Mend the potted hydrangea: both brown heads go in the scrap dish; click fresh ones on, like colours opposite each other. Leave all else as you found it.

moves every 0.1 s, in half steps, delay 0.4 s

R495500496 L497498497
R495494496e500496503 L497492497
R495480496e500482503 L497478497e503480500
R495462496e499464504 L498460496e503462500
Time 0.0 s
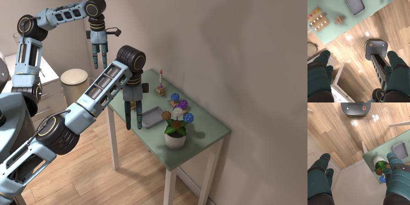C540 R487661432500600500491500600112t519434631i519566631m481566631r481434631e436640385 L448651509500600500509500400112t519566631i519434631m481434631r481566631e378624520

R497448495e493452512 L498448496e504450498
R497444495e493450515 L497444497e504446498
R497450497e503450500 L497450497e502450501
R497468497e506466492 L497468497e502466501
R497486497e506484492
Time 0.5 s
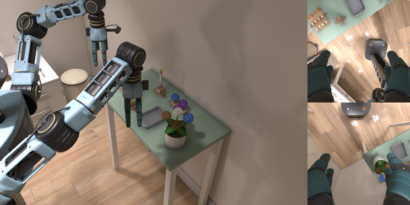C540 R487655432500600500491500600112t519434631i519566631m481566631r481434631e436635386 L448646509500600500509500400112t519566631i519434631m481434631r481566631e378619519

Re501498498 L500496497
hold
hold
hold
hold
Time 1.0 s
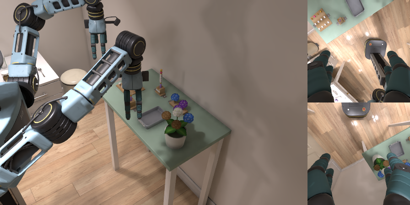C540 R487649432500600500491500600112t519434631i519566631m481566631r481434631e436628385 L448640509500600500509500400112t519566631i519434631m481434631r481566631e378613520

B503500502
L497498497 B508499506
B516499511
B525499516
B533499521
B539498525
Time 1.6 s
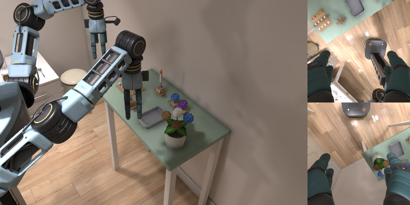C540 R487648433500600500490500600112t519434631i519566631m481566631r481434631e438628386 L448639510500600500510500400112t519566631i519434631m481434631r481566631e378612520

B544498529
B549498532
B553498535
B556498537
B558498539
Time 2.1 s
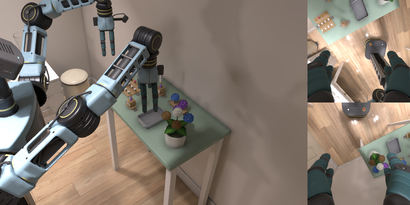C540 R503649444500600500482500598112t519434631i519566631m481566631r481434631e457628393 L458640518500600500518500402112t519566631i519434631m481434631r481566631e387612522

B559498539
B558498538
B556498537
B552498535
B548498532
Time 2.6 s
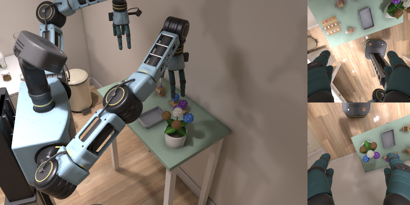C540 R527649465500600500469500595112t519434631i519566631m481566631r481434631e487628409 L472640532500600500531500405112t519566631i519434631m481434631r481566631e401613527

B544498529
B538498525
B531499521
B524499515
B516499510
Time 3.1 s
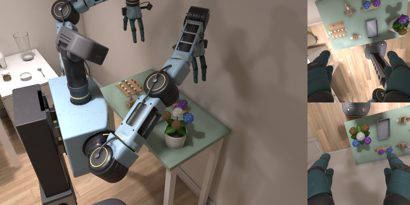C540 R545649487500600500458500591112t519434631i519566631m481566631r481434631e513628426 L483640547500600500542500409112t519566631i519434631m481434631r481566631e413613533

B508499505
hold
hold
hold
hold
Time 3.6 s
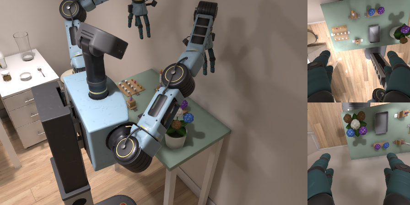C540 R553649498500600500453500588112t519434631i519566631m481566631r481434631e524628434 L487640554500600500547500412112t519566631i519434631m481434631r481566631e417613536

hold
hold
hold
hold
R497510487502504504500 Lt500492500i500508500m500508500r500492500
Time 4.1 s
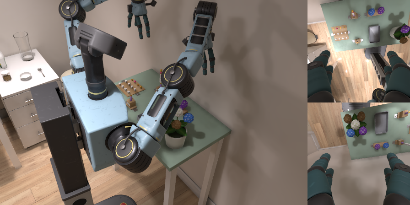C540 R552649497500600500453500588112t519434631i519566631m481566631r481434631e524628434 L487640554500600500547500412112t519566631i519434631m481434631r481566631e418613536

R500524482504510511500 Lt500488500i500512500m500512500r500488500
R503542468508516519500e585510428 Lt500488500i500512500m500512500r500488500
R503554459510522526500e588514412 Lt500489500i500511500m500511500r500489500
R501566449510526532500e586520402 Lt500489500i500511500m500511500r500489500
R498574446510528535500e579532402 Lt500489500i500511500m500511500r500489500
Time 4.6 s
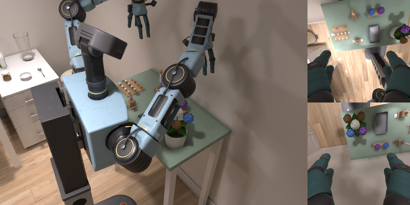C540 R552650496498600500455499589112t519434631i519566631m481566631r481434631e528628431 L487640554500600500547500412103t519559631i519440631m481440631r481560631e418613536

R497576443511530537500 Lt500489500i500511500m500511500r500489500
R499578445511530537500 Lt500489500i500511500m500511500r500489500
R501578446511532537500 Lt500489500i500511500m500511500r500489500
R501578446511532537500 Lt500489500i500511500m500511500r500489500
R501576446511532537500 Lt500495500i500511500m500511500r500489500
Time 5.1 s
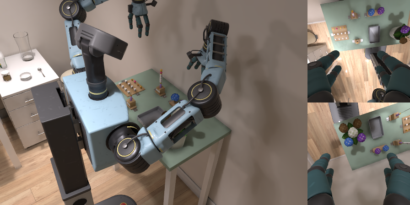C540 R552664487478597510474484595112t519434631i519566631m481566631r481434631e546633411 L487640554500600500547500412070t519542631i519456631m481456631r481544631e418613536

R501576446512530536500 Lt500495500i500505500m500505500r500495500
R501578446512530536500 Lt500498499i500501499m500501499r500499499
R501578446512530536500 Lt500492498i500508498m500508498r500492498
R501578446512530536500 Lt500499500i500501500m500501500r500499500
R499578448510530535500 Lt500496500i500508499m500508499r500492499
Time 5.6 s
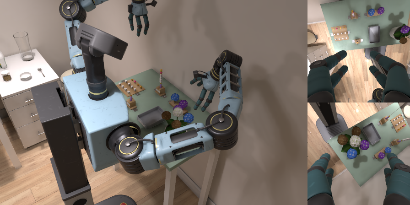C540 R552680477458587525502473596112t519434631i519566631m481566631r481434631e556646390 L487640554500600500547500412043t519530631i519470632m481470632r481530632e418613536

R499578448510530535500 Lt500503501i500499501m500499501r500501501
R499578448510530535500
R499578448512530536500
R499578448512530536500 Lm500498500r500502500
R499578448510530535500 Li500499500
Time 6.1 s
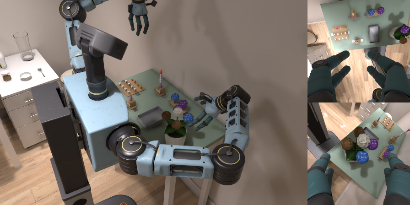C540 R552697466445571543531469590112t519434631i519566631m481566631r481434631e556659370 L487640553500600500547500412033t519525631i519475631m481475631r481525631e418613536

R498578446510528535500
R498578449510528535500
R497576451510530535500
R496566461510530535500
R496554468510530535500
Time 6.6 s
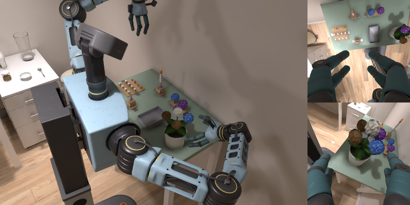C540 R552713456440551562557474577112t519434631i519566631m481566631r481434631e550670355 L487640553500600500547500412039t519528631i519473631m481472631r481528631e418613536

R494548479510528532500
R489550488510526529500
R480562509508526528500
R470572527508524528500
R465562539508522525500
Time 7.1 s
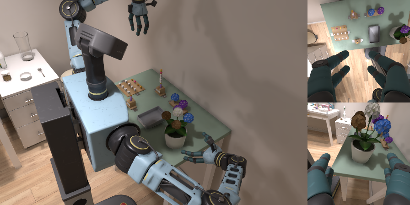C540 R551727448445531578578486561112t519434631i519566631m481566631r481434631e544678347 L487640553500600500547500412039t519528631i519473631m481472631r481528631e418613536

R471544538506518518500
R481522526504510511500
R490508512
hold
hold
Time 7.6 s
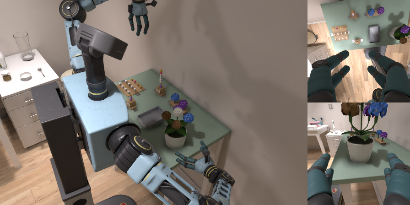C540 R547739454455516588589499546112t519434631i519566631m481566631r481434631e541687350 L487640553500600500547500412039t519528631i519473631m481472631r481528631e418613536

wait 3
R497498497 L497498497
hold
hold
R498498499
hold
hold
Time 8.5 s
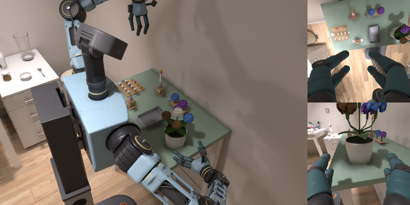C540 R545740455456514589589500545112t519434631i519566631m481566631r481434631e541688350 L487639553500600500547500412039t519528631i519473631m481472631r481528631e418613536

L496500499
L496500502501504496500
L495502509505508491500
L496506517508516484500
L495508525513522475500e459532515
L500510528518532466500e446544518
L509508530526542456500e441558521
L520504527534552450500e440578528
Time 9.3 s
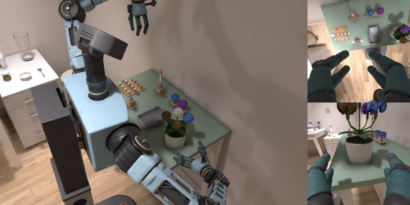C540 R545740455456514589589500545112t519434631i519566631m481566631r481434631e541688350 L487640554503600501544500410039t519528631i519473631m481472631r481528631e416614537

L534494518543562442500e446594534
L554480501555572434500e458614541
L573456475568580427500e476626545
L587428442586584418500e505630548
L606412434598572415500e521614543
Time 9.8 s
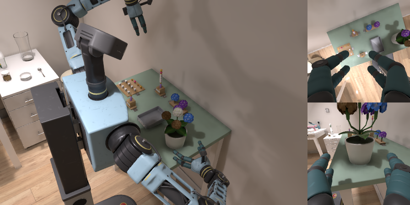C540 R545740455456514589589500545112t519434631i519566631m481566631r481434631e541688350 L489641561533593513518507402039t519528631i519473631m481472631r481528631e404628542

L619424456599550418500e526578532
L623450474591534425500e523544519
L615476465584532432500e517530511
L597500427585544438500e511520509
L572530378584560445500e502510504
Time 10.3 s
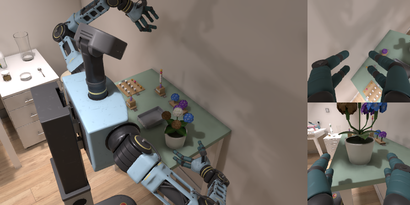C540 R545740455456514589589500545112t519434631i519566631m481566631r481434631e541688350 L508629554585548521484562423039t519528631i519472631m481472631r481528631e403651550

L539558330586576452500e499508502
L500550293606588444500
L458504265641590417500e543540520
Re502498501 L420472252673588378500e578544528
L391488255686584347500e605532533
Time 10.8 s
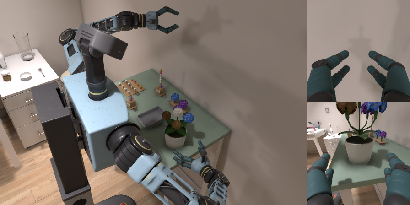C540 R545740455456514589589500545112t519434631i519566631m481566631r481434631e541688350 L531625540600492503508597478039t519528631i519472631m481472631r481528631e405656552

L379540273684586333500e624510529
L382600307677590333500e633486521
L400646363664596342500e629464508
L425670425654602357500e621444498
L452672483645604378500e610428487
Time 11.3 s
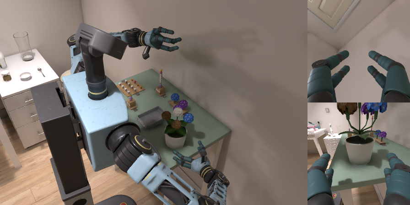C540 R545740455456514589589500545112t519434631i519566631m481566631r481434631e541688350 L518625488559474423579542546039t519528631i519472631m481472631r481528631e421663557

L479656532635602399500e592420480
L498628566625596421500e576418474
L512594585615586439500e561420470
L520560592602572458500e551426467
L523534589589558470500e540436468
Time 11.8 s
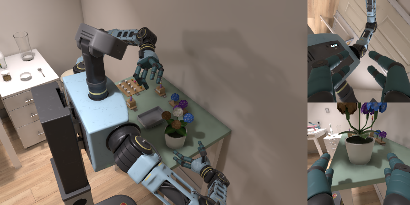C540 R545740455456514589589500545112t519434631i519566631m481566631r481434631e541688350 L499658466500553415561433458039t519528631i519472631m481472631r481528631e444652557

L520514576572546482500e527448473
L516502560554532488500e518460478
L509498539535520492500e511476486
Le506488492
hold
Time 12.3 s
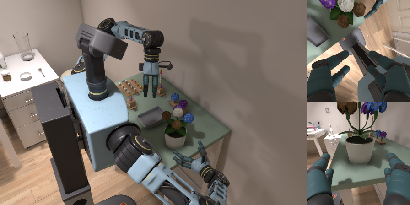C540 R545740455456514589589500545112t519434631i519566631m481566631r481434631e541688350 L502676485497598480497480402039t519528631i519472631m481472631r481528631e454638551

hold
hold
L507510495
L519524490
L537544481
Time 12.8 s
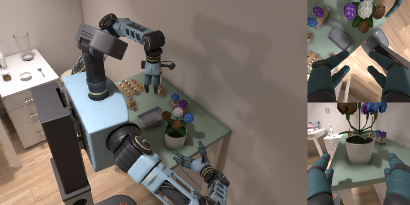C540 R545740455456514589589500545112t519434631i519566631m481566631r481434631e541688350 L504676492500600500485500401039t519528631i519472631m481472631r481528631e456635549

L552558475
L558568470
L561568470
L550558474
L538544479
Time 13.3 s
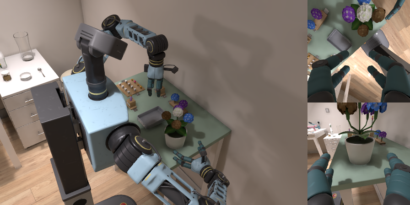C540 R545740455456514589589500545112t519434631i519566631m481566631r481434631e541688350 L509682489500600500485500401039t519528631i519472631m481472631r481528631e461636547

L520526488
hold
L500504500
hold
hold
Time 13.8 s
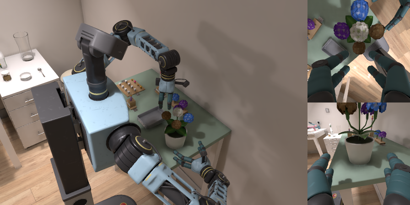C540 R546740455456514589589500545112t519434631i519566631m481566631r481434631e541688350 L520694484499600500485500401039t519528631i519472631m481472631r481528631e471640543

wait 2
R492502516
R483506533
R474512556
R468514570
R464514574
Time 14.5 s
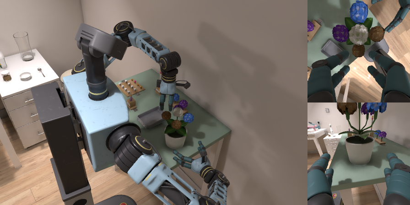C540 R545740455456514589589500545112t519434631i519566631m481566631r481434631e541688351 L520694484500600500485500401039t519528631i519472631m481472631r481528631e471640543

R465512570
R468510564
R469508560
R471508554
R475506546
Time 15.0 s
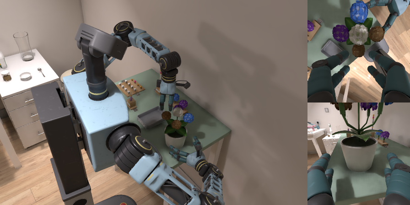C540 R540743468455514588589500545112t519434631i519566631m481566631r481434631e543694359 L520694484500600500485500401039t519528631i519472631m481472631r481528631e471640543

R483504530
R490500515
hold
Rt500506500i500494500m500494500r500506500
Rt500512500i500488500m500488500r500512500
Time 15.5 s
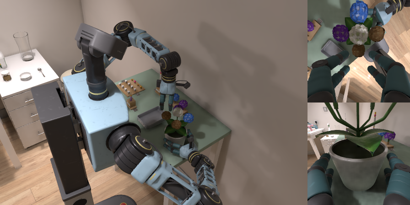C540 R534745480455514588589500545112t519434631i519566631m481566631r481434631e544698367 L520694484500600500485500401039t519528631i519472631m481472631r481528631e471640543

Rt500512500
Rt500504500m500489500r500511500
Rt500506501i500490502m500493501r500507501
Rt500522503i500466503m500470502r500529502
Rt500538500i500445496m500449495r500550495
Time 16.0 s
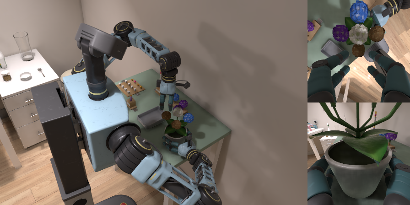C540 R534745481456514589589500545102t519441631i519560631m481558632r481442632e544698368 L520694484500600500485500401039t519528631i519472631m481472631r481528631e471640543

Rt500543498i500438491m500443490r500558490
R498500499
R498506499i500438490m500443489
R498514499i500439490
R498514499500502500500
hold
L500500500
hold
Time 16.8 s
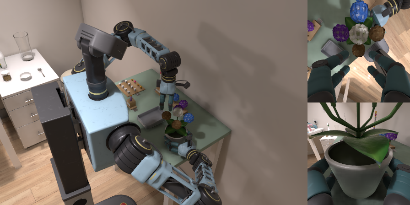C540 R534745481456514589589500545097t519444631i519557631m481553632r481448632e544698368 L520694484500600500485500401039t519528631i519472631m481472631r481528631e471640543

R500514497
hold
L500508500
L502522501e500500500
L502542501e503512503
L500558503e506520502
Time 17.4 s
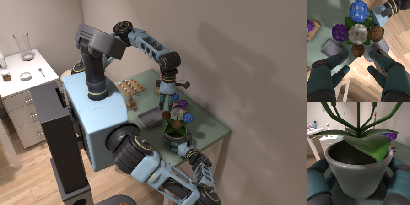C540 R533745481456514589590500544097t519444631i519557631m481553632r481448632e544699368 L520694484500600500485500401039t519528631i519472631m481472631r481528631e472640543

L502570501e507526504
L499574502e509530502
L500566500
L498554499
L500538500
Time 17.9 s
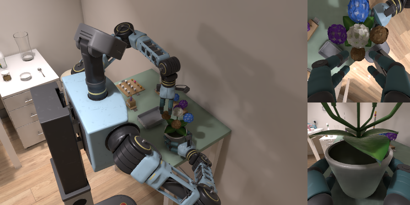C540 R533745481456514589590500544097t519444631i519557631m481553632r481448632e544699368 L520703484500600500485500401039t519528631i519472631m481472631r481528631e472643543

hold
hold
hold
Lt500495500i500506500m500505500r500495500
hold
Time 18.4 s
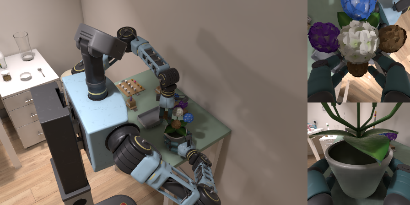C540 R533745481456514589590500544097t519444631i519557631m481553632r481448632e544699368 L520714484500600500485500401039t519528631i519472631m481472631r481528631e474648544

Lt500495500m500505500r500495500
Lt500495500i500506500m500505500r500495500
Lt500495500i500506500m500505500r500495500
Lt500495500i500506500m500505500r500495500
Lt500495500i500500499m500505500r500495500
Lt500499500i500499499m500499500r500495500
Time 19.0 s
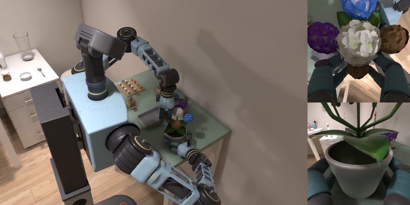C540 R533745481456514589590500544097t519444631i519557631m481553632r481448632e544699368 L520715484500600500485500401027t519522631i519478631m481477631r481523631e474648544

Lt500498499i500505498m500503499r500498499
Lt500497499i500509498m500506498r500497499
L500490500
L500470500i500507499r500497499
L497446500i500505499m500504499
L493426505
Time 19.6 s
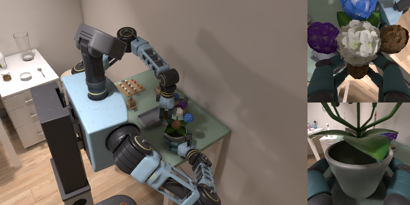C540 R533745481456514589590500544097t519444631i519557631m481553632r481448632e544699368 L520715484500600500485500401021t519517631i519481631m481480631r481518631e474648544

L489430517500494500500t500497499
L487450538500480500500
L484476557502468501500
L484496573500458503500
L482508581500454503500e439506533
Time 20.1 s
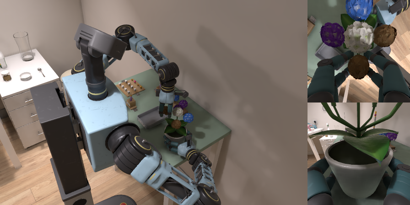C540 R533745481456514589590500544097t519444631i519557631m481553632r481448632e544699368 L519704485501600500485500401019t519517631i519482631m481482631r481518631e471644545

L482514584500452500500
L482516584500452500500
L482518581502452501500
L486520577502452501500
L487524569502454501500
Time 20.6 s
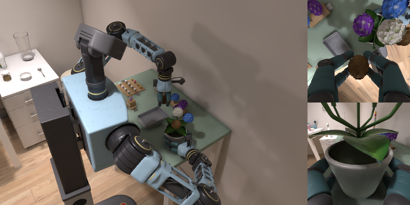C540 R533745481456514589590500544097t519444631i519557631m481553632r481448632e544699368 L516702500500600499514499401018t519517631i519483631m481482631r481517631e459644551

L489532564503456500500
L491542558503462500500
L494564552502472501500
L496590546e484528507
L498612537
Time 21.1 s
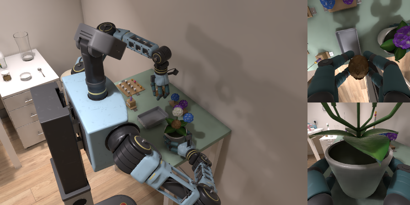C540 R533745481456514589590500544097t519444631i519557631m481553632r481448632e544699368 L513707516500600499547499412017t519517631i519483631m481482631r481517631e447649556

L501620524
L501610514501500498500
L502588507
L503560503
Lr500497498
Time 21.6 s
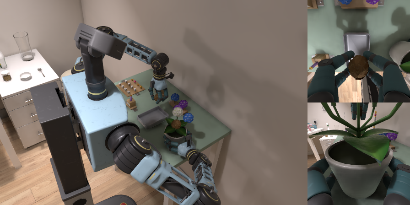C540 R533745481456514589590500544097t519444631i519557631m481553632r481448632e544699368 L512726526499600499558500419016t519516631i519484631m481482631r481517631e444655557

hold
Lr500497499
hold
hold
hold
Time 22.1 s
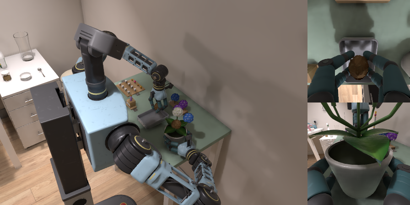C540 R533745481456514589590500544097t519444631i519557631m481553632r481448632e544699368 L512738527500600500558500418016t519516631i519484631m481483631r481516630e446660557

hold
L503500500m500503499
hold
hold
Li500502500
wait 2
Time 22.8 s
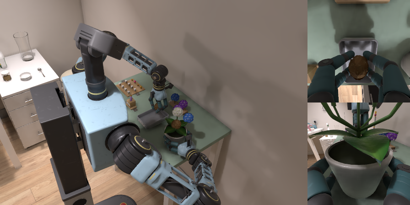C540 R533745481456514589590500544097t519444631i519557631m481553632r481448632e544699368 L513738527500600500558500418016t519516631i519484631m481483630r481516630e446660557

L501512498t500495498i500506498m500506498r500494498
L501526498i500507497m500508497r500492497
L500542500t500494498i500508497m500509497r500491497
L498550499i500507497
L498550499t500500501i500502500m500500501r500500501
L500544497t500501501m500499501
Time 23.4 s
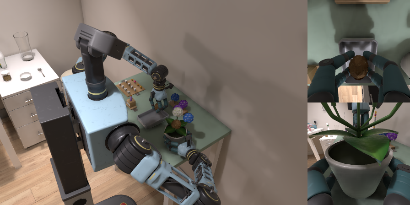C540 R533745481456514589590500544097t519444631i519557631m481553632r481448632e544699368 L513739527500600500558500418012t519514630i519486631m481484630r481515630e447660557

L501528498t500505501i500495502m500495502r500506502e510506498
Lt500510501i500488502m500489502r500512502e510498498
Lt500514501i500483502m500485502r500515502
Lt500511501m500487502r500513502
Li500491501
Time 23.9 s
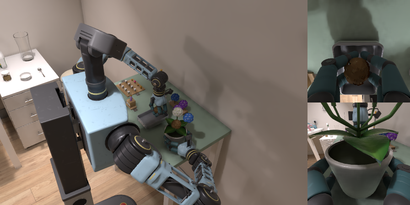C540 R533745481456514589590500544097t519444631i519557631m481553632r481448632e544699368 L513749527500600500558500418003t519511630i519492629m481490629r481509629e449664556

hold
hold
L500496500m500499500
L500482500
L498462499
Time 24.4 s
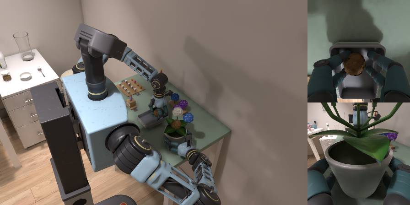C540 R533745481456514589590500544097t519444631i519557631m481553632r481448632e544699368 L513750527500600500558500418034t519525631i519475631m481475631r481525631e450663556

L500440497
L498422496
L498402496
L498386493
L496376489
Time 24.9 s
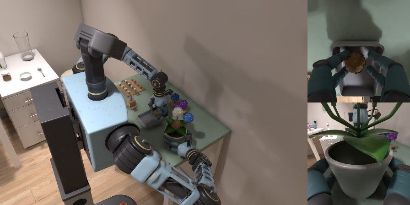C540 R533745481456514589590500544097t519444631i519557631m481553632r481448632e544699368 L513746527500600500558500418035t519526631i519474631m481474631r481526631e448661557

L498372483
L500376469e502452494
L505382453500498503500t500502500i500498500m500499500r500502500
L508402440500486503500
L513422428499470502500
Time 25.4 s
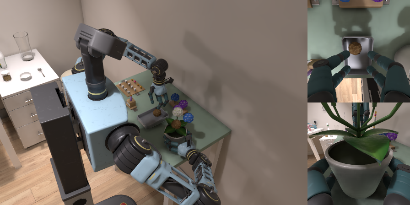C540 R533745481456514589590500544097t519444631i519557631m481553632r481448632e544699368 L512724526501600500558500418035t519526631i519474631m481474631r481526631e443654557

L515444416499460502500m500499500
L518456403499456502500
L520462394500454500500
L522468389500454500500e577456454
L523470384500454500500
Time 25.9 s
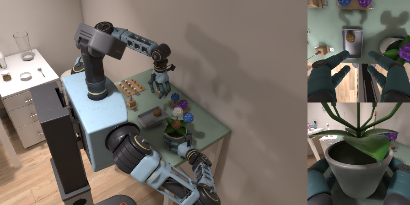C540 R533745481456514589590500544097t519444631i519557631m481553632r481448632e544699368 L513702515500600500566500425038t519527631i519473631m481473631r481527631e450645555

L523472384499454502500
L523476397497454500500
L526482412497456500500
L539492421498462499500
L554502425498468499500
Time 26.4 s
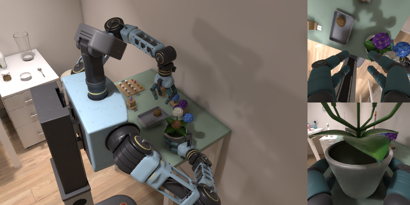C540 R533745481456514589590500544097t519444631i519557631m481553632r481448632e544699368 L518694492500600501587501451039t519527631i519473631m481473631r481528631e466636545

L558512439498476499500
L551514457498482499500
L533512478
hold
hold
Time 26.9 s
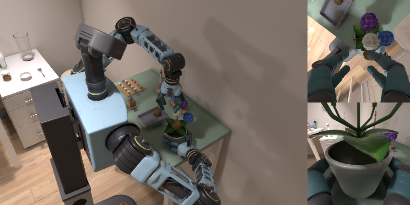C540 R533745481456514589590500544097t519444631i519557631m481553632r481448632e544699368 L526692473499600501598501478039t519527631i519473631m481473631r481528631e480633532

hold
hold
hold
hold
L499500502
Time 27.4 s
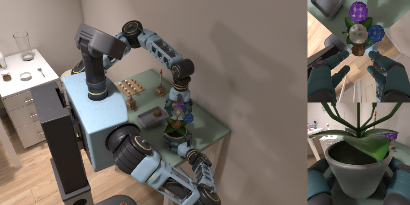C540 R533745481456514589590500544097t519444631i519557631m481553632r481448632e544699368 L531694469500600500599500484039t519527631i519473631m481473631r481528631e483633528

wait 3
L499516502
L499534502
L499556502
L499570502e509520502
L497576500
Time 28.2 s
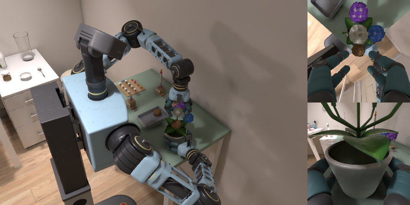C540 R533745481456514589590500544097t519444631i519557631m481553632r481448632e544699368 L531694470500600500599500484039t519527631i519473631m481473631r481528631e483634529

L499574502
L499564502
L499550502
L498530499
L498514499
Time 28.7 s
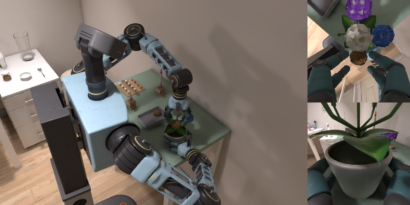C540 R533745481456514589590500544097t519444631i519557631m481553632r481448632e544699368 L531708470500600500599500484039t519527631i519473631m481473631r481528631e485638529

L500504500
Lt500495500i500505500m500506500r500495500
hold
Li500505500r500495500
Lt500495500i500505500m500506500r500495500
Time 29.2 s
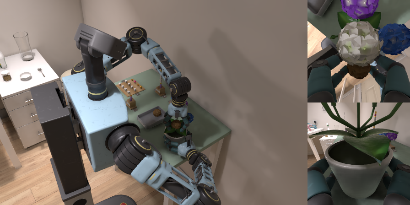C540 R533745481456514589590500544097t519444631i519557631m481553632r481448632e544699368 L531715470500600500599500484039t519527631i519473631m481473631r481528631e486641529

Lt500495500i500505500m500506500r500495500
Li500505500m500506500r500495500
Lt500495500i500505500m500506500r500495500
Lt500501500i500505500m500500499r500499500
Lt500498499i500504498m500505498r500495498
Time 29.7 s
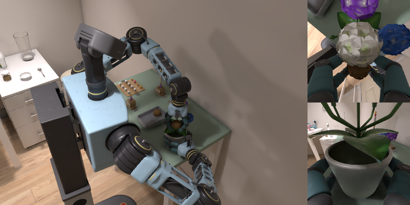C540 R533745481456514589590500544097t519444631i519557631m481553632r481448632e544699368 L531715470500600500599500484024t519520631i519479631m481481631r481521631e486641529

Lt500498499i500504498m500506498
L500496500i500503498
L500480500m500505499
L498460499
L497436497
L489424494500502500500
L473436496500512500500
L452452499500524500500i500502500
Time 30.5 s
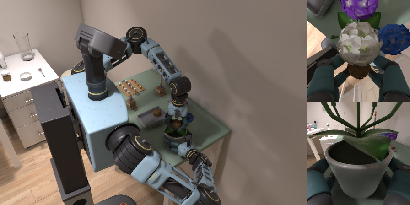C540 R533745481456514589590500544097t519444631i519557631m481553632r481448632e544699368 L531713470500600500599500484019t519518631i519483631m481483631r481518631e486640529

L432472506500536500500
L420488515500542500500
L419500532500544503500m500503499
L423506553500544503500
L435512581500544503500r500497500
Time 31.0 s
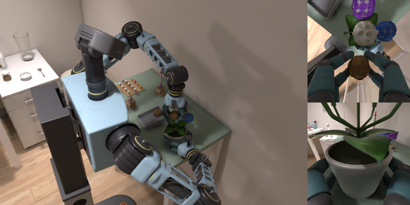C540 R533745481456514589590500544097t519444631i519557631m481553632r481448632e544699368 L524700470501600500596499473019t519518631i519483631m481484631r481517631e481635532

L446518603502542501500e408530574
L456522616502540501500e395534571
L459524622500538503500e388538563
L462528622500540503500e386544554
L463536617502540501500e388546542
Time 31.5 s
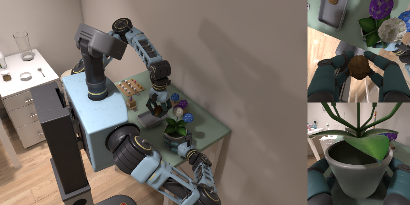C540 R533745481456514589590500544097t519444631i519557631m481553632r481448632e544699368 L509701482501600500583499444018t519518631i519483631m481484631r481517631e467638545

L469552604502536501500
L476570589502528501500
L484594567r500498499
L492610548
L497618529503502500500
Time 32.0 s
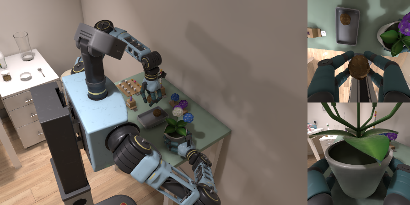C540 R533745481456514589590500544097t519444631i519557631m481553632r481448632e544699368 L501707507501600499563499423018t519518631i519483631m481484631r481517631e443647556

L502614517
L501596508
L501572506e517516498
L500542503
hold
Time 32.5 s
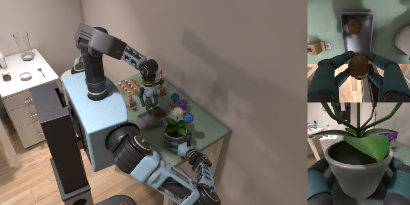C540 R533745481456514589590500544097t519444631i519557631m481553632r481448632e544699368 L499729517500600499558500418018t519517631i519484631m481484631r481517631e438657558

L500506500
hold
hold
hold
L501512498t500495499i500506498m500506498r500494498
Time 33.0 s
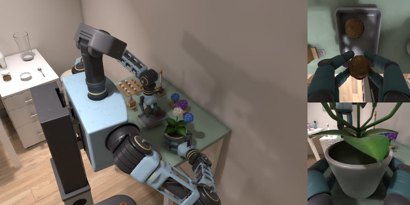C540 R533745481456514589590500544097t519444631i519557631m481553632r481448632e544699368 L499739518500600500558500418018t519517631i519484631m481485631r481517631e440659558

L503524500t500492497i500511496m500511496r500489496
L503542503t500492497i500512495m500512495r500488496
L505550504t500493498i500511496m500511496r500489496
L505550504m500508497
L503542503m500506498r500494498
L502526501t500503501i500498501m500499500r500499500
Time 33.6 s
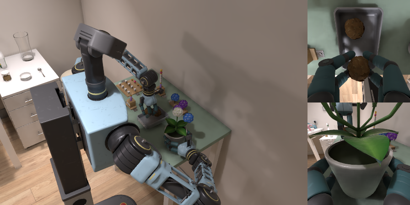C540 R533745481456514589590500544097t519444631i519557631m481553632r481448632e544699368 L500741518500600500558500418006t519512629i519490629m481491629r481511629e441660558

Lt500511502i500487503m500488502r500511502
Lt500516502i500480504m500481503r500518503
Lt500514502i500481504m500482503r500518503
L501500498
Li500494501
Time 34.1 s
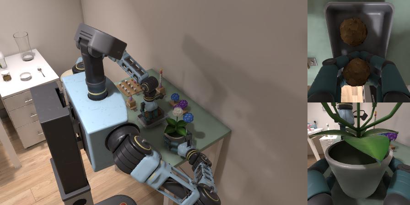C540 R533745481456514589590500544097t519444631i519557631m481553632r481448632e544699368 L500750519500600500558500418000t519510629i519495627m481494628r481507628e443663558

Lr500502500
L500496500
L500482500
L500460500
L501436498
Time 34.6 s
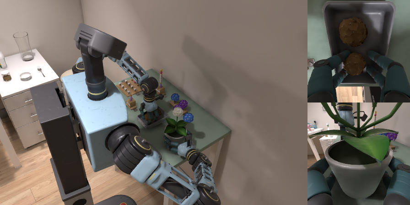C540 R533745481456514589590500544097t519444631i519557631m481553632r481448632e544699368 L501750519500600500558500418035t519526631i519475631m481475631r481526631e443663558

L501416498
L506398502
L518388507t500503500i500497500m500496500r500503500e487460500
L549404520e519460495
L583432532t500503500m500497500
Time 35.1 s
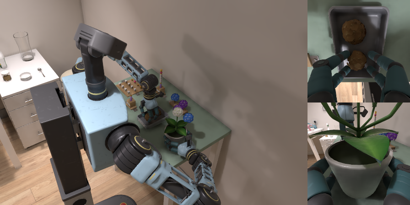C540 R533745481456514589590500544097t519444631i519557631m481553632r481448632e544699368 L501743519501600500558500418035t519526631i519474631m481475631r481526631e440660558

L609466544
L623486549500498500500
L626496552
L626500552
L621500551501498498500
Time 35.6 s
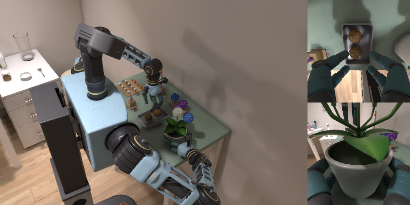C540 R533745481456514589590500544097t519444631i519557631m481553632r481448632e544698368 L509724523500600500558500418041t519529631i519472631m481471631r481528631e445653557

L612500546
L593500538e574504460
L570500529
L540502517
L519502508
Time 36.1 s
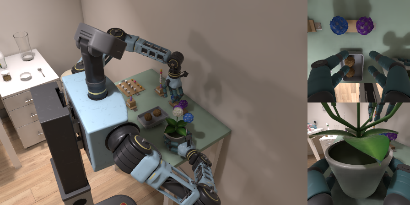C540 R533745481456514589590500544097t519444631i519557631m481553632r481448632e544698368 L536723534499600499559500419041t519529631i519471631m481471631r481529631e465654551

hold
hold
hold
L500514500
L502530501
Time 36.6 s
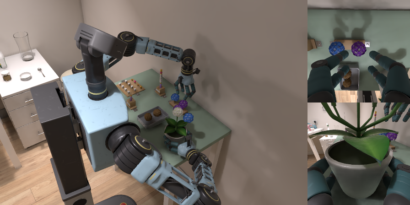C540 R533745481456514589590500544097t519444631i519557631m481553632r481448632e544698368 L547723538499600500559500419041t519529631i519471631m481471631r481529631e472655546

L500550503
L500562503
L502564501
L500558500
L500548500
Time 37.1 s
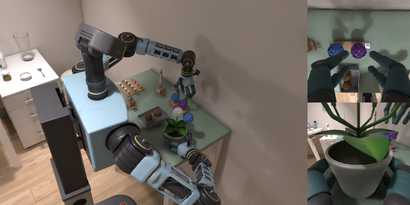C540 R533745481456514589590500544097t519444631i519557631m481553632r481448632e544698368 L547727539500600500559500419041t519529631i519471631m481471631r481529631e473657546

L500538500
hold
L498510499
hold
Lt500495500i500506500m500505500r500495500
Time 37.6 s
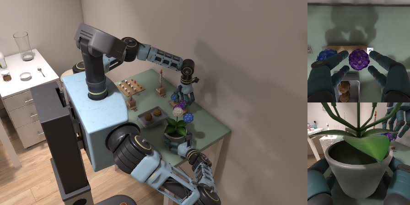C540 R533745481456514589590500544097t519444631i519557631m481553632r481448632e544698368 L547739539500600500559500419041t519529631i519471631m481471631r481529631e474662545

hold
Lt500495500m500505500r500495500
Lt500495500i500506500m500505500r500495500
Lt500498500i500501500m500505500r500500501
Li500504498m500504499r500497499
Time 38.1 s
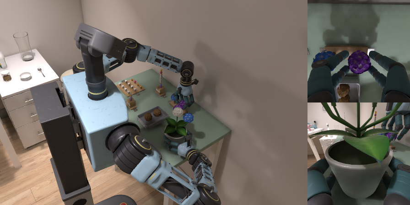C540 R533745481456514589590500544097t519444631i519557631m481553632r481448632e544698368 L547740539500600500559500419035t519526631i519475631m481474631r481526631e474663545

L500498500t500498499i500505498r500495498
L501486498
L501470498r500496499
L501448498
L500434500
L500432500
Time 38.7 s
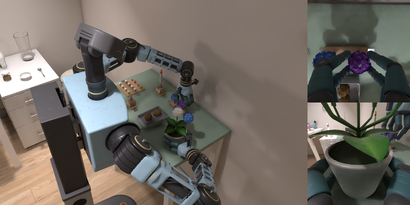C540 R533745481456514589590500544097t519444631i519557631m481553632r481448632e544698368 L547740539500600500559500419030t519524631i519477631m481477631r481524631e474663545

L500442500
L500462500
L500482500
hold
hold
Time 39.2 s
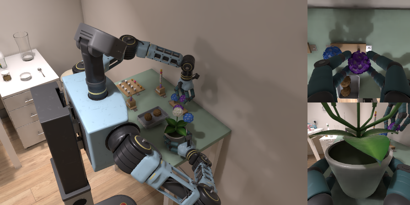C540 R533745481456514589590500544097t519444631i519557631m481553632r481448632e544698368 L547728539500600500559500419030t519523631i519478631m481477631r481523631e473657546

L498484493500496500500
L496466483500490500500
L493436471500484500500
L492416460500480500500
L488398449500476500500e494448495
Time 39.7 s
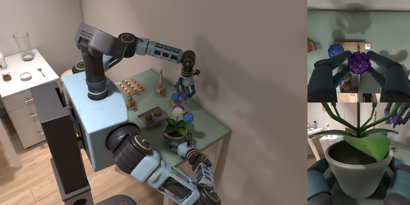C540 R533745481456514589590500544097t519444631i519557631m481553632r481448632e544698368 L547725539500600500559500420029t519523631i519478631m481477631r481523631e472656546

L486392442500472500500
L482396428499468502500i500502500m500503499
L479404415499466502500
L476422400499464502500
L474440387499460502500
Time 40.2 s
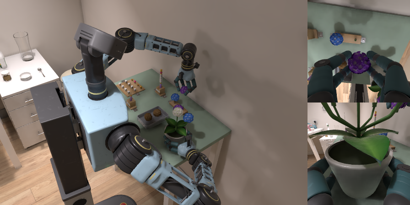C540 R533745481456514589590500544097t519444631i519557631m481553632r481448632e544699368 L545707530501600500571500429029t519523631i519478631m481477631r481523631e470648546

L471460378499460502500
L469472374499460502500
L471482372499462502500e528466463
L471486372499464502500
L471494372499466502500
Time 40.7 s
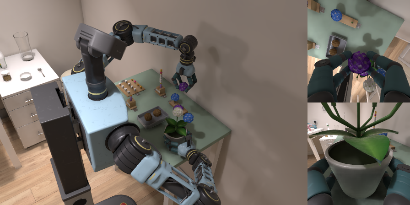C540 R533745481456514589590500544097t519444631i519557631m481553632r481448632e544699368 L540691510501600500587499451029t519523631i519478631m481478631r481523631e471639543

L470502376499470502500
L474516393499476502500
L479528413497482500500
L486540442
L491542464
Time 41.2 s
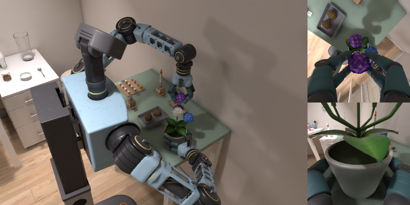C540 R533745481456514589590500544097t519444631i519557631m481553632r481448632e544698368 L534688483500600501597500475028t519523631i519478631m481478630r481523631e477632534

L496532483
hold
hold
L498500499
hold
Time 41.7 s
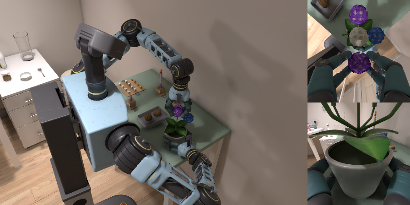C540 R533745481456514589590500544097t519444631i519557631m481553632r481448632e544698368 L531695470500600500599500483028t519523631i519478631m481478630r481523631e483633529

hold
L500518500
L499538502
L499552502
L500554503
L500544500
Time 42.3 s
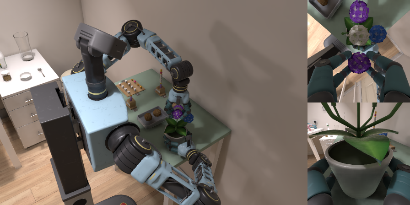C540 R533745481456514589590500544097t519444631i519557631m481553632r481448632e544698368 L531697470500600500599500483028t519523631i519478631m481478630r481522631e483633529

L500534500
L500524500
L499520502
hold
hold
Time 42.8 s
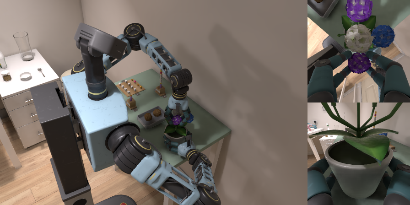C540 R533745481456514589590500544097t519444631i519557631m481553632r481448632e544698368 L531707470500600500599500483028t519523631i519478631m481478630r481522631e485637529

L500502500
hold
hold
hold
L500502500m500501500
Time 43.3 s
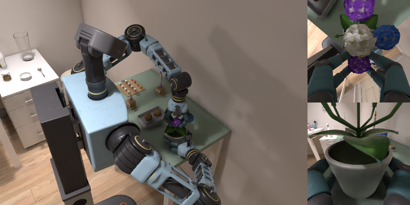C540 R533745481456514589590500544097t519444631i519557631m481553632r481448632e544698368 L531709470500600500599500483028t519523631i519479631m481478630r481522631e485638529

L500504500
hold
L500504500
Li500501500r500499500
Lt500501500i500499500m500499500r500502500
Lt500504500i500496500m500496500r500504500
Lt500506500i500494500m500494500r500506500
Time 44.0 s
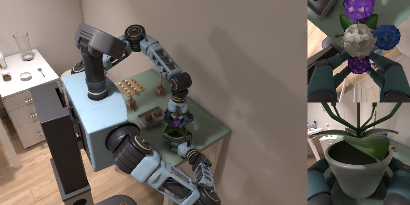C540 R533745481456514589590500544097t519444631i519557631m481553632r481448632e544698368 L531710470500600500599500483027t519522630i519479631m481478630r481521630e485639529

hold
Li500495500r500504500
hold
Lm500499500
L499492502
L499482502
L500470500m500499500
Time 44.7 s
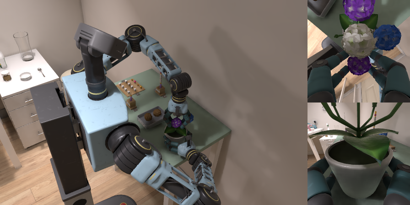C540 R533745481456514589590500544097t519444631i519557631m481553632r481448632e544698368 L531710470500600500599500483040t519528630i519472631m481472630r481528630e485639529

L500464500
L498464499
L498468499t500501501m500499501r500501501e494482495
L500480500
hold
hold
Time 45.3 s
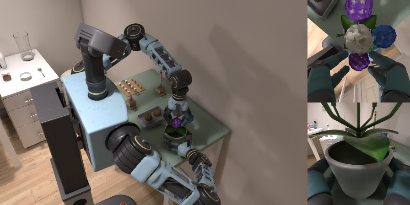C540 R533745481456514589590500544097t519444631i519557631m481553632r481448632e544698368 L531705470500600500599500483041t519528630i519471631m481472630r481528630e484636529

Lt500494500i500505500m500505500r500495500
hold
Lt500494500m500505500r500494500
Lt500494500i500505500m500506500r500494500
Lt500494500i500505500m500506500r500494500
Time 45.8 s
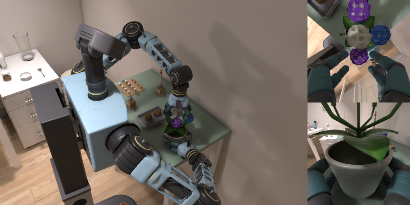C540 R533745481456514589590500544097t519444631i519557631m481553632r481448632e544699368 L531702470500600500599500483042t519529631i519471631m481471631r481529631e483635529

Lt500494500m500506500r500494500
Lt500494500i500505500m500506500r500494500
Lt500494500i500504500m500506500r500494500
Lt500494500i500505500m500506500r500494500
Lt500495500i500504500m500506500r500494500
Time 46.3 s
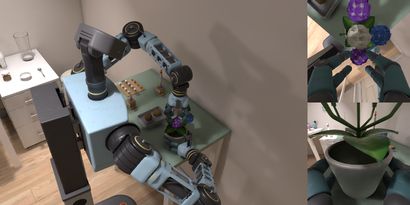C540 R533745481456514589590500544097t519444631i519557631m481553632r481448632e544699368 L531702470500600500599500483024t519519631i519479631m481479631r481521631e483635529

Li500504501m500506500r500495500
Li500504501
Li500505500
L500506500
L500512500
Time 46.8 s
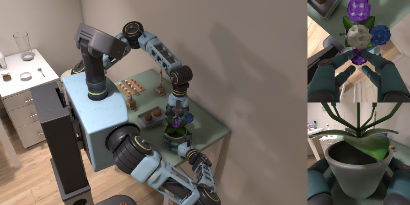C540 R533745481456514589590500544097t519444631i519557631m481553632r481448632e544699368 L531702470500600500599500483010t519511631i519485631m481487631r481513631e483635529

L500518500
L500520500
L498522499
L498522499
Lt499499499r500498499
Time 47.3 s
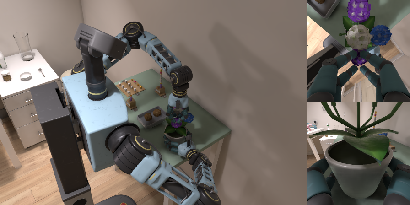C540 R533745481456514589590500544097t519444631i519557631m481553632r481448632e544699368 L531703470500600500599500483004t519510631i519490631m481490631r481510631e484635529

L497514500i500501500
Lm500501499
L497512500500500503500
Li500502499
Lt500499500i500505498m500505498r500495498
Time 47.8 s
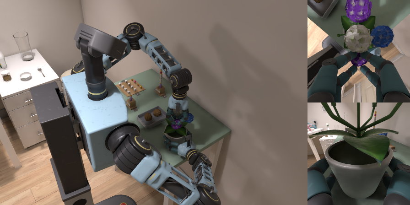C540 R533745481456514589590500544097t519444631i519557631m481553632r481448632e544699368 L531705470501600500599499483005t519510631i519489631m481490632r481511631e484636529

hold
L498502499t500501500i500504499m500503499r500497499
L498484499t500508501i500495500m500495500r500506500
L499456504t500516501i500486500m500485500r500515500
L501424514t500517501i500482500m500481500r500518500
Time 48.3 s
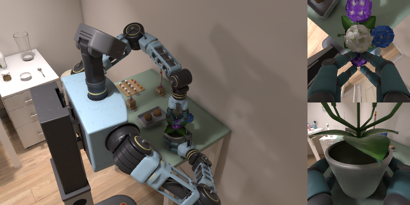C540 R533745481456514589590500544097t519444631i519557631m481553632r481448632e544699368 L531705470501600500599500484005t519510630i519489631m481489631r481511631e484636529

L501422537500508500500
L503444565500524500500
L505472595500538500500
L508490616500544500500
L509500627500546500500
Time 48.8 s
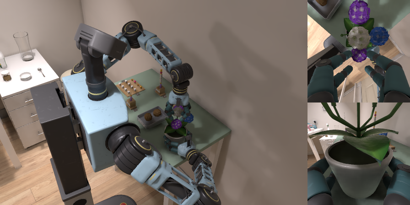C540 R533745481456514589590500544097t519444631i519557631m481553632r481448632e544699368 L531695472500600500598500483036t519527632i519474631m481474631r481526631e482633530

L508506631502546501500
L508514631502544501500e452524546
L508522631503540500500
L510532630501534498500
L509542627501530498500
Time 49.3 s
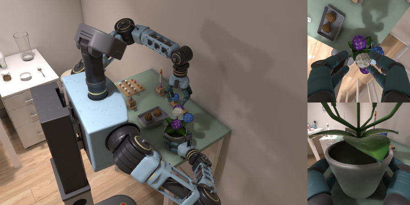C540 R533745481456514589590500544097t519444631i519557631m481553632r481448632e544699368 L533692495500600499589500454041t519529631i519471631m481471631r481529631e472637542

L509550624501528498500
L509554624503528500500
L509558621503528500500
L508564619503528500500
L509572606501524498500
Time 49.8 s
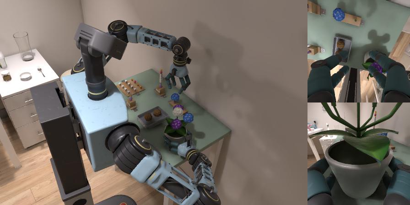C540 R533745481456514589590500544097t519444631i519557631m481553632r481448632e544698368 L535699523500600499574499433041t519529631i519471631m481471631r481529631e463644549

L509582590
L504582568
L503572547503502500500e508524499
L502552525
hold
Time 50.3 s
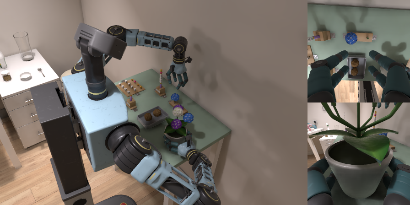C540 R533745481456514589590500544097t519444631i519557631m481553632r481448632e544698368 L536713547500600499560499420041t519529631i519471631m481471631r481529631e460652552

L502512501
hold
hold
hold
hold
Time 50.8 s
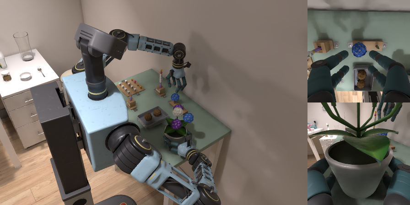C540 R533745481456514589590500544097t519444631i519557631m481553632r481448632e544699368 L537723553500600500560500420041t519529631i519471631m481471631r481529631e461655552

hold
L500514500
L500530500
L501550498
L500562497
L500564497
L498558499
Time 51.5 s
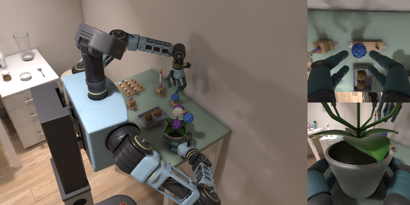C540 R533745481456514589590500544097t519444631i519557631m481553632r481448632e544699368 L537725553500600500560500420041t519529631i519471631m481471631r481529631e462656552

L500546500
L500536500
L500522500
hold
hold
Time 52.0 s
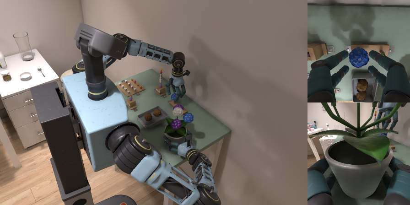C540 R533745481456514589590500544097t519444631i519557631m481553632r481448632e544699368 L537737553500600500560500420041t519529631i519471631m481471631r481529631e463661552

Lt500494500i500505500m500505500r500495500
hold
Lt500494500i500505500
Lt500494500i500505500m500505500r500495500
Lt500499500i500505500r500495500
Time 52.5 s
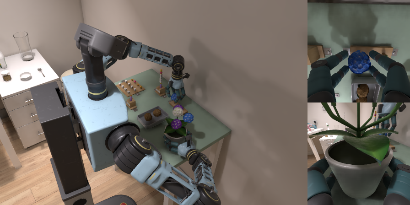C540 R533745481456514589590500544097t519444631i519557631m481553632r481448632e544699368 L537740553500600500560500420040t519528632i519472631m481471631r481528631e464662551

Li500501499m500499500r500495500
Lt500496498i500505498m500504499r500496499
Lr500497499
Li500505499m500505499
L500486500
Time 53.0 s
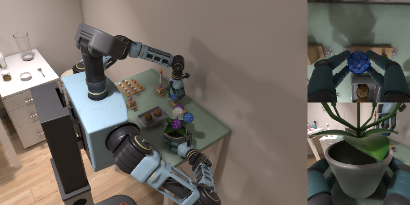C540 R533745481456514589590500544097t519444631i519557631m481553632r481448632e544699368 L537740553500600500560500420030t519523632i519476632m481475631r481523631e464662551

L500470500r500497499
L501448498
L501434498
L500432497
L498442499
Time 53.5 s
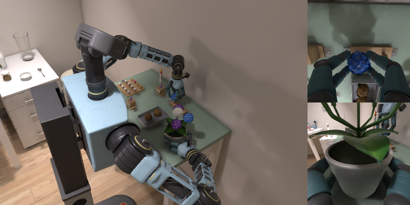C540 R533745481456514589590500544097t519444631i519557631m481553632r481448632e544699368 L537738553500600500560500420028t519521631i519477631m481476631r481523631e463662552

L500462500
hold
hold
hold
hold
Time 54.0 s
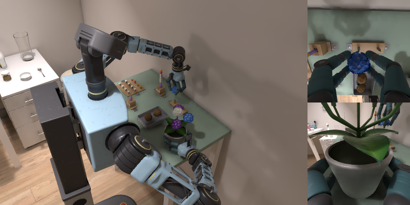C540 R533745481456514589590500544097t519444631i519557631m481553632r481448632e544699368 L537726553500600500560500420028t519521631i519477631m481476631r481523631e461657552

L498486490500504500500
L496468483500510500500
L493440471500516500500e492470501
L491422461500520500500
L488404451500526500500
L487398440500530500500
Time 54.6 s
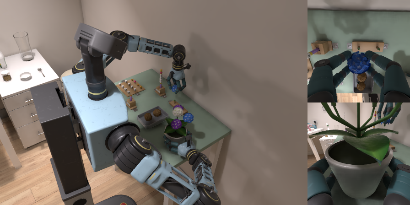C540 R533745481456514589590500544097t519444631i519557631m481553632r481448632e544699368 L537724552500600500559500419027t519521630i519478631m481476631r481523631e461656552

L483400429499534502500
L481408417499536502500
L478426401499538502500
L474442390499540502500
L473460382499542502500e514472486
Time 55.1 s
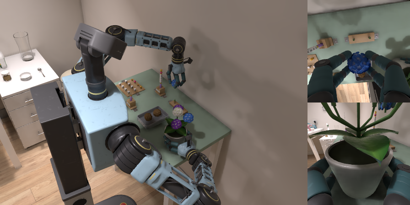C540 R533745481456514589590500544097t519444631i519557631m481553632r481448632e544699368 L535706543501600501544500410026t519520630i519478631m481477631r481522631e458648552

L470472379499542502500
L471482378499540502500
L470488376499538502500
L471494378499534502500
L470500379499530502500
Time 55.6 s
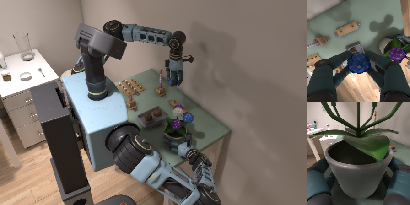C540 R533745481456514589590500544097t519444631i519557631m481553632r481448632e544699368 L529692522501600501516500401026t519520630i519478631m481477631r481522631e459642550

L474510393499526502500t499498500m500503499r500496499
L479518410497520500500
L485528436497514500500
L489534457r500497499e520502488
L493528476
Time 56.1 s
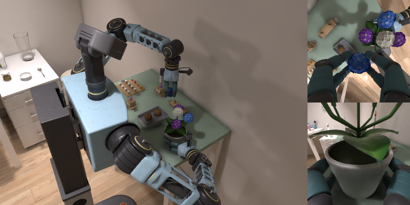C540 R533745481456514589590500544097t519444631i519557631m481553632r481448632e544699368 L523690496500600501491501400025t519520630i519479631m481477631r481522631e467638545

hold
L500504497
hold
hold
L501518498
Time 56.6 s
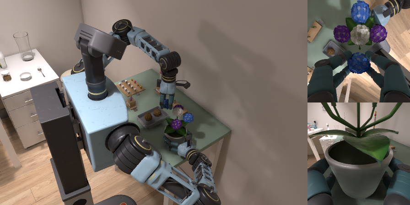C540 R533745481456514589590500544097t519444631i519557631m481553632r481448632e544698368 L520696485500600500483500401025t518520631i519479631m481478630r481521630e471639543

L501536498
L501552498
L501554498
L498544499
L498532499500498500500
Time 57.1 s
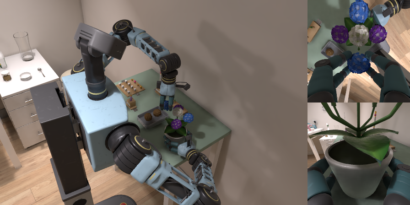C540 R533745481456514589590500544097t519444631i519557631m481553632r481448632e544698368 L521699484500600500483500401025t518519631i519479631m481478630r481521630e471640543

L500524500
L500520500
hold
hold
L500502500
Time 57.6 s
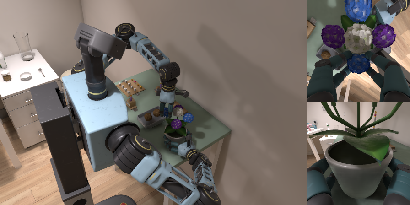C540 R533745481456514589590500544097t519444631i519557631m481553632r481448632e544698368 L521708484500600500484500401025t518519631i519479631m481478630r481521630e473643543

hold
hold
L500504500
Lr499499500
L500504500m499502500r499499500
L500504500t500499500
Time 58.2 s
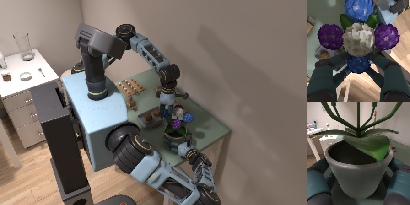C540 R533745481456514589590500544097t519444631i519557631m481553632r481448632e544698368 L521709484500600500484500401024t518519631i519479631m481478630r481521630e473644543

Li500501500m500501500
Lt500501500i500499500m500498500r500501500
Lt500503500i500496500m500496500r500503500
Lt500506500i500494500m500494500r500506500
Lt500509500i500492500m500492500r500508500
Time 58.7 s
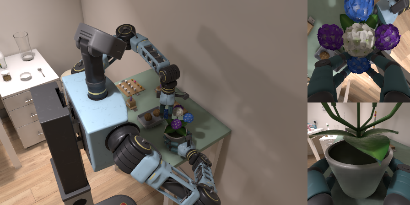C540 R533745481456514589590500544097t519444631i519557631m481553632r481448632e544698368 L521710484500600500484500401024t518519631i519479631m481479630r481521630e473644543

Li500495500m500495500r500506500
Lm500498500
L500498500m500500501r500501501
L500492500
L500482500
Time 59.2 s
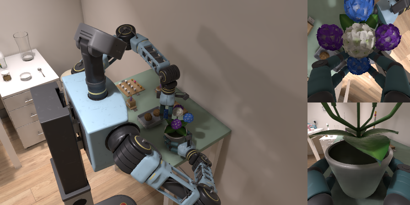C540 R533745481456514589590500544097t519444631i519557631m481553632r481448632e544698368 L521710484500600500484500401040t518528631i519472631m481471630r481528630e473645543

L500472500
L500464500
L500462500
L500466500
L500480500
L500490500
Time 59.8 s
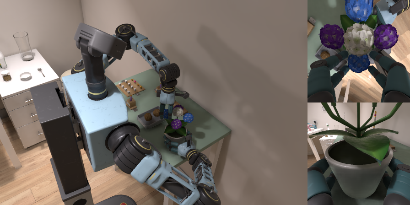C540 R533745481456514589590500544097t519444631i519557631m481553632r481448632e544698368 L521707484500600500484500401042t518529631i519471631m481471631r481529631e473643543

hold
Lt500495500i500504500m500505500r500495500
hold
Li500504500m500506500r500495500
Lt500496500i500504500m500506500r500495500
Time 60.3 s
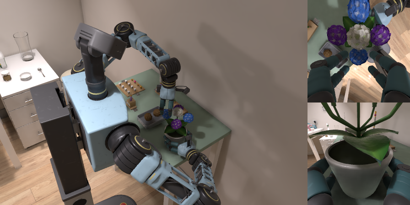C540 R533745481456514589590500544097t519444631i519557631m481553632r481448632e544698368 L521701484500600500484500401042t518529631i519471631m481471631r481529631e472641543

Lt500496500i500504500m500506500r500495500
Lt500496500i500504500m500506500r500495500
Lt500496500i500504500m500506500r500495500
Lt500496500i500504500m500506500r500495500
Lt500496500i500504500m500506500r500495500
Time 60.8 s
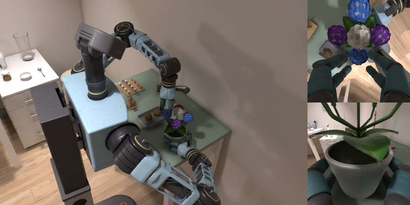C540 R533745481456514589590500544097t519444631i519557631m481553632r481448632e544698368 L521701484500600500484500401031t518523631i519476631m481478631r481523631e472641543

Lt500496500i500504500m500506500r500495500
Lt500496500i500504500r500495500
Lt500496500i500504500r500495500
Lt500496500i500499500r500496500
Lt500496500
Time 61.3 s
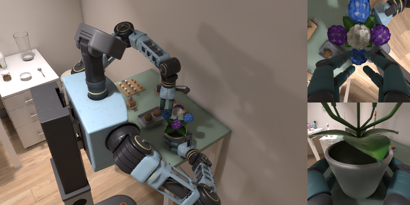C540 R533745481456514589590500544097t519444631i519557631m481553632r481448632e544698368 L521701484500600500484500401020t518517631i519481631m481486631r481516631e472641543

Lt500498499i500504499m500505498r500496498
Lt500498500i500504500m500501500r500499500
hold
Li500503501r500501501
L500502500i500501500m500500499r500499500
L500506500t500498499i500503499m500503498r500496498
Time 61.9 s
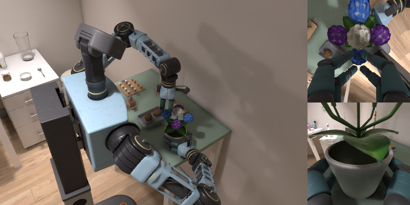C540 R533745481456514589590500544097t519444631i519557631m481553632r481448632e544698368 L521701484500600500484500401010t518511630i519485630m481491631r481509630e472641543

L500512500t501500500i500502500m500499500r500501500
L500518500
L500520500t500501501r500502501
L500522500
L500522500m500498501
L500518500r500501501
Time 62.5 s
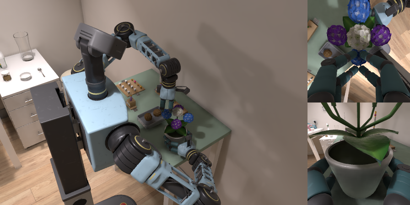C540 R533745481456514589590500544097t519444631i519557631m481553632r481448632e544698368 L521703484500600500484500401004t519509630i519489631m481492630r481508630e472642543

hold
Li500501500
Lm500498502
Lt500499500
hold
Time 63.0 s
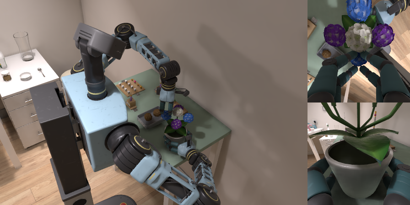C540 R533745481456514589590500544097t519444631i519557631m481553632r481448632e544698368 L520705484500600500484500401005t518510631i519489631m481491630r481509631e473643543

R501510496 L503508500t500513500i500488500m500484502r500515501
R501506496 L503498500t500527498i500474499m500469500r500530499
R501502496t500521502i500468502m500469500r500530500 L503482500t500524499i500475499m500465499e494484498
R501498496t501500500i500501500m500501500r500501500 L500458500t500513499i500485499m500481499r500514499
Rt500498500i500502500m500502500r500498500 L496442499t500502500i500496500m500497499r500503500
Rt500496500i500504500m500504500r500496500 L496434499m500505500r500498500
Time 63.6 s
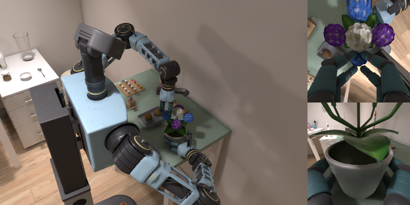C540 R533745481456514589590500544097t519444631i519557631m481553632r481448632e544698368 L520705484500600500484500401025t519521632i519481631m481480632r481520632e473643543

R500498497t500491500i500507500m500509500r500490500 L495430503
Rt500492500i500507500m500511499r500489499 L491430508m500504500
R502496491i500504500m500508499 L484428516r500499500
R509496476t499500500r500496499 L480426525
R520494457 L476428529
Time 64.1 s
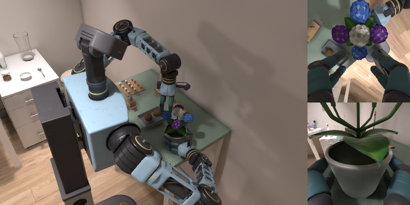C540 R534745481456514589590500544108t519438631i519562631m481558632r481442632e544698367 L521694485500600500484500401051t519534631i519467631m481465631r481534631e470638543

R530494439 L476436529
R534488427 L478448523
R538482420 L485460519
R540474417 L490474512
R543468411 L494486508
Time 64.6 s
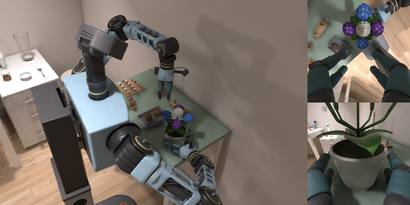C540 R537744475457514589590500544112t518434631i519567631m481566631r481434631e544696363 L517679490501600500484500401050t519534631i519467631m481467631r481533631e464634545

R539466418
R532470430
R521478453
hold
hold
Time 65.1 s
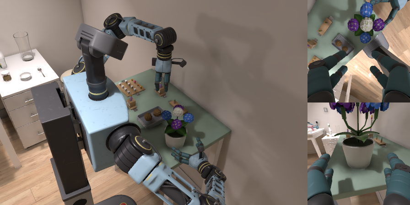C540 R546739457457515589590500544112t518434631i519567631m481566631r481434631e542688351 L515673492500600500484500401050t519533631i519467631m481467631r481533631e462633546

hold
hold
hold
L496500499
hold
L494500501
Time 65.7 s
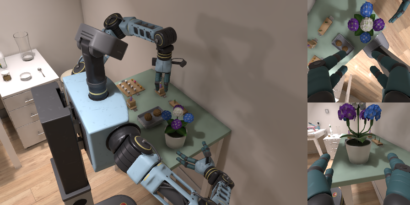C540 R549736451456514589590500544112t518434631i519567631m481566631r481434631e541685347 L515673492500600500484500401050t519533631i519467631m481467631r481533631e462633545

hold
hold
R497500500
hold
hold
hold
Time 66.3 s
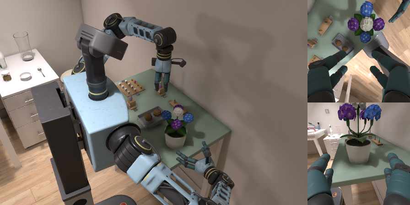C540 R549736451456514589590500544112t518434631i519567631m481566631r481434631e541685347 L515673492500600500484500401050t519534631i519467631m481467631r481533631e461633546

hold
hold
hold
hold
hold
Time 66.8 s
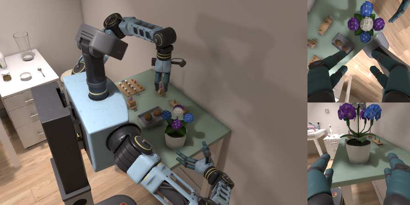C540 R549736451456514589590500544112t518434631i519567631m481566631r481434631e541685347 L515673492500600500484500401050t519533631i519467631m481467631r481533631e461633546

hold
hold
hold
hold
hold
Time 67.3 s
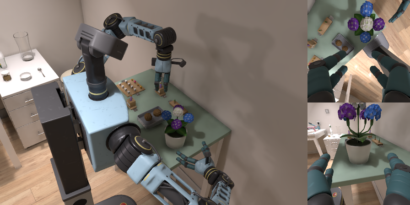C540 R549736451456514589590500544112t518434631i519567631m481566631r481434631e541685347 L515673492500600500484500401050t519533631i519467631m481467631r481533631e461633546

done
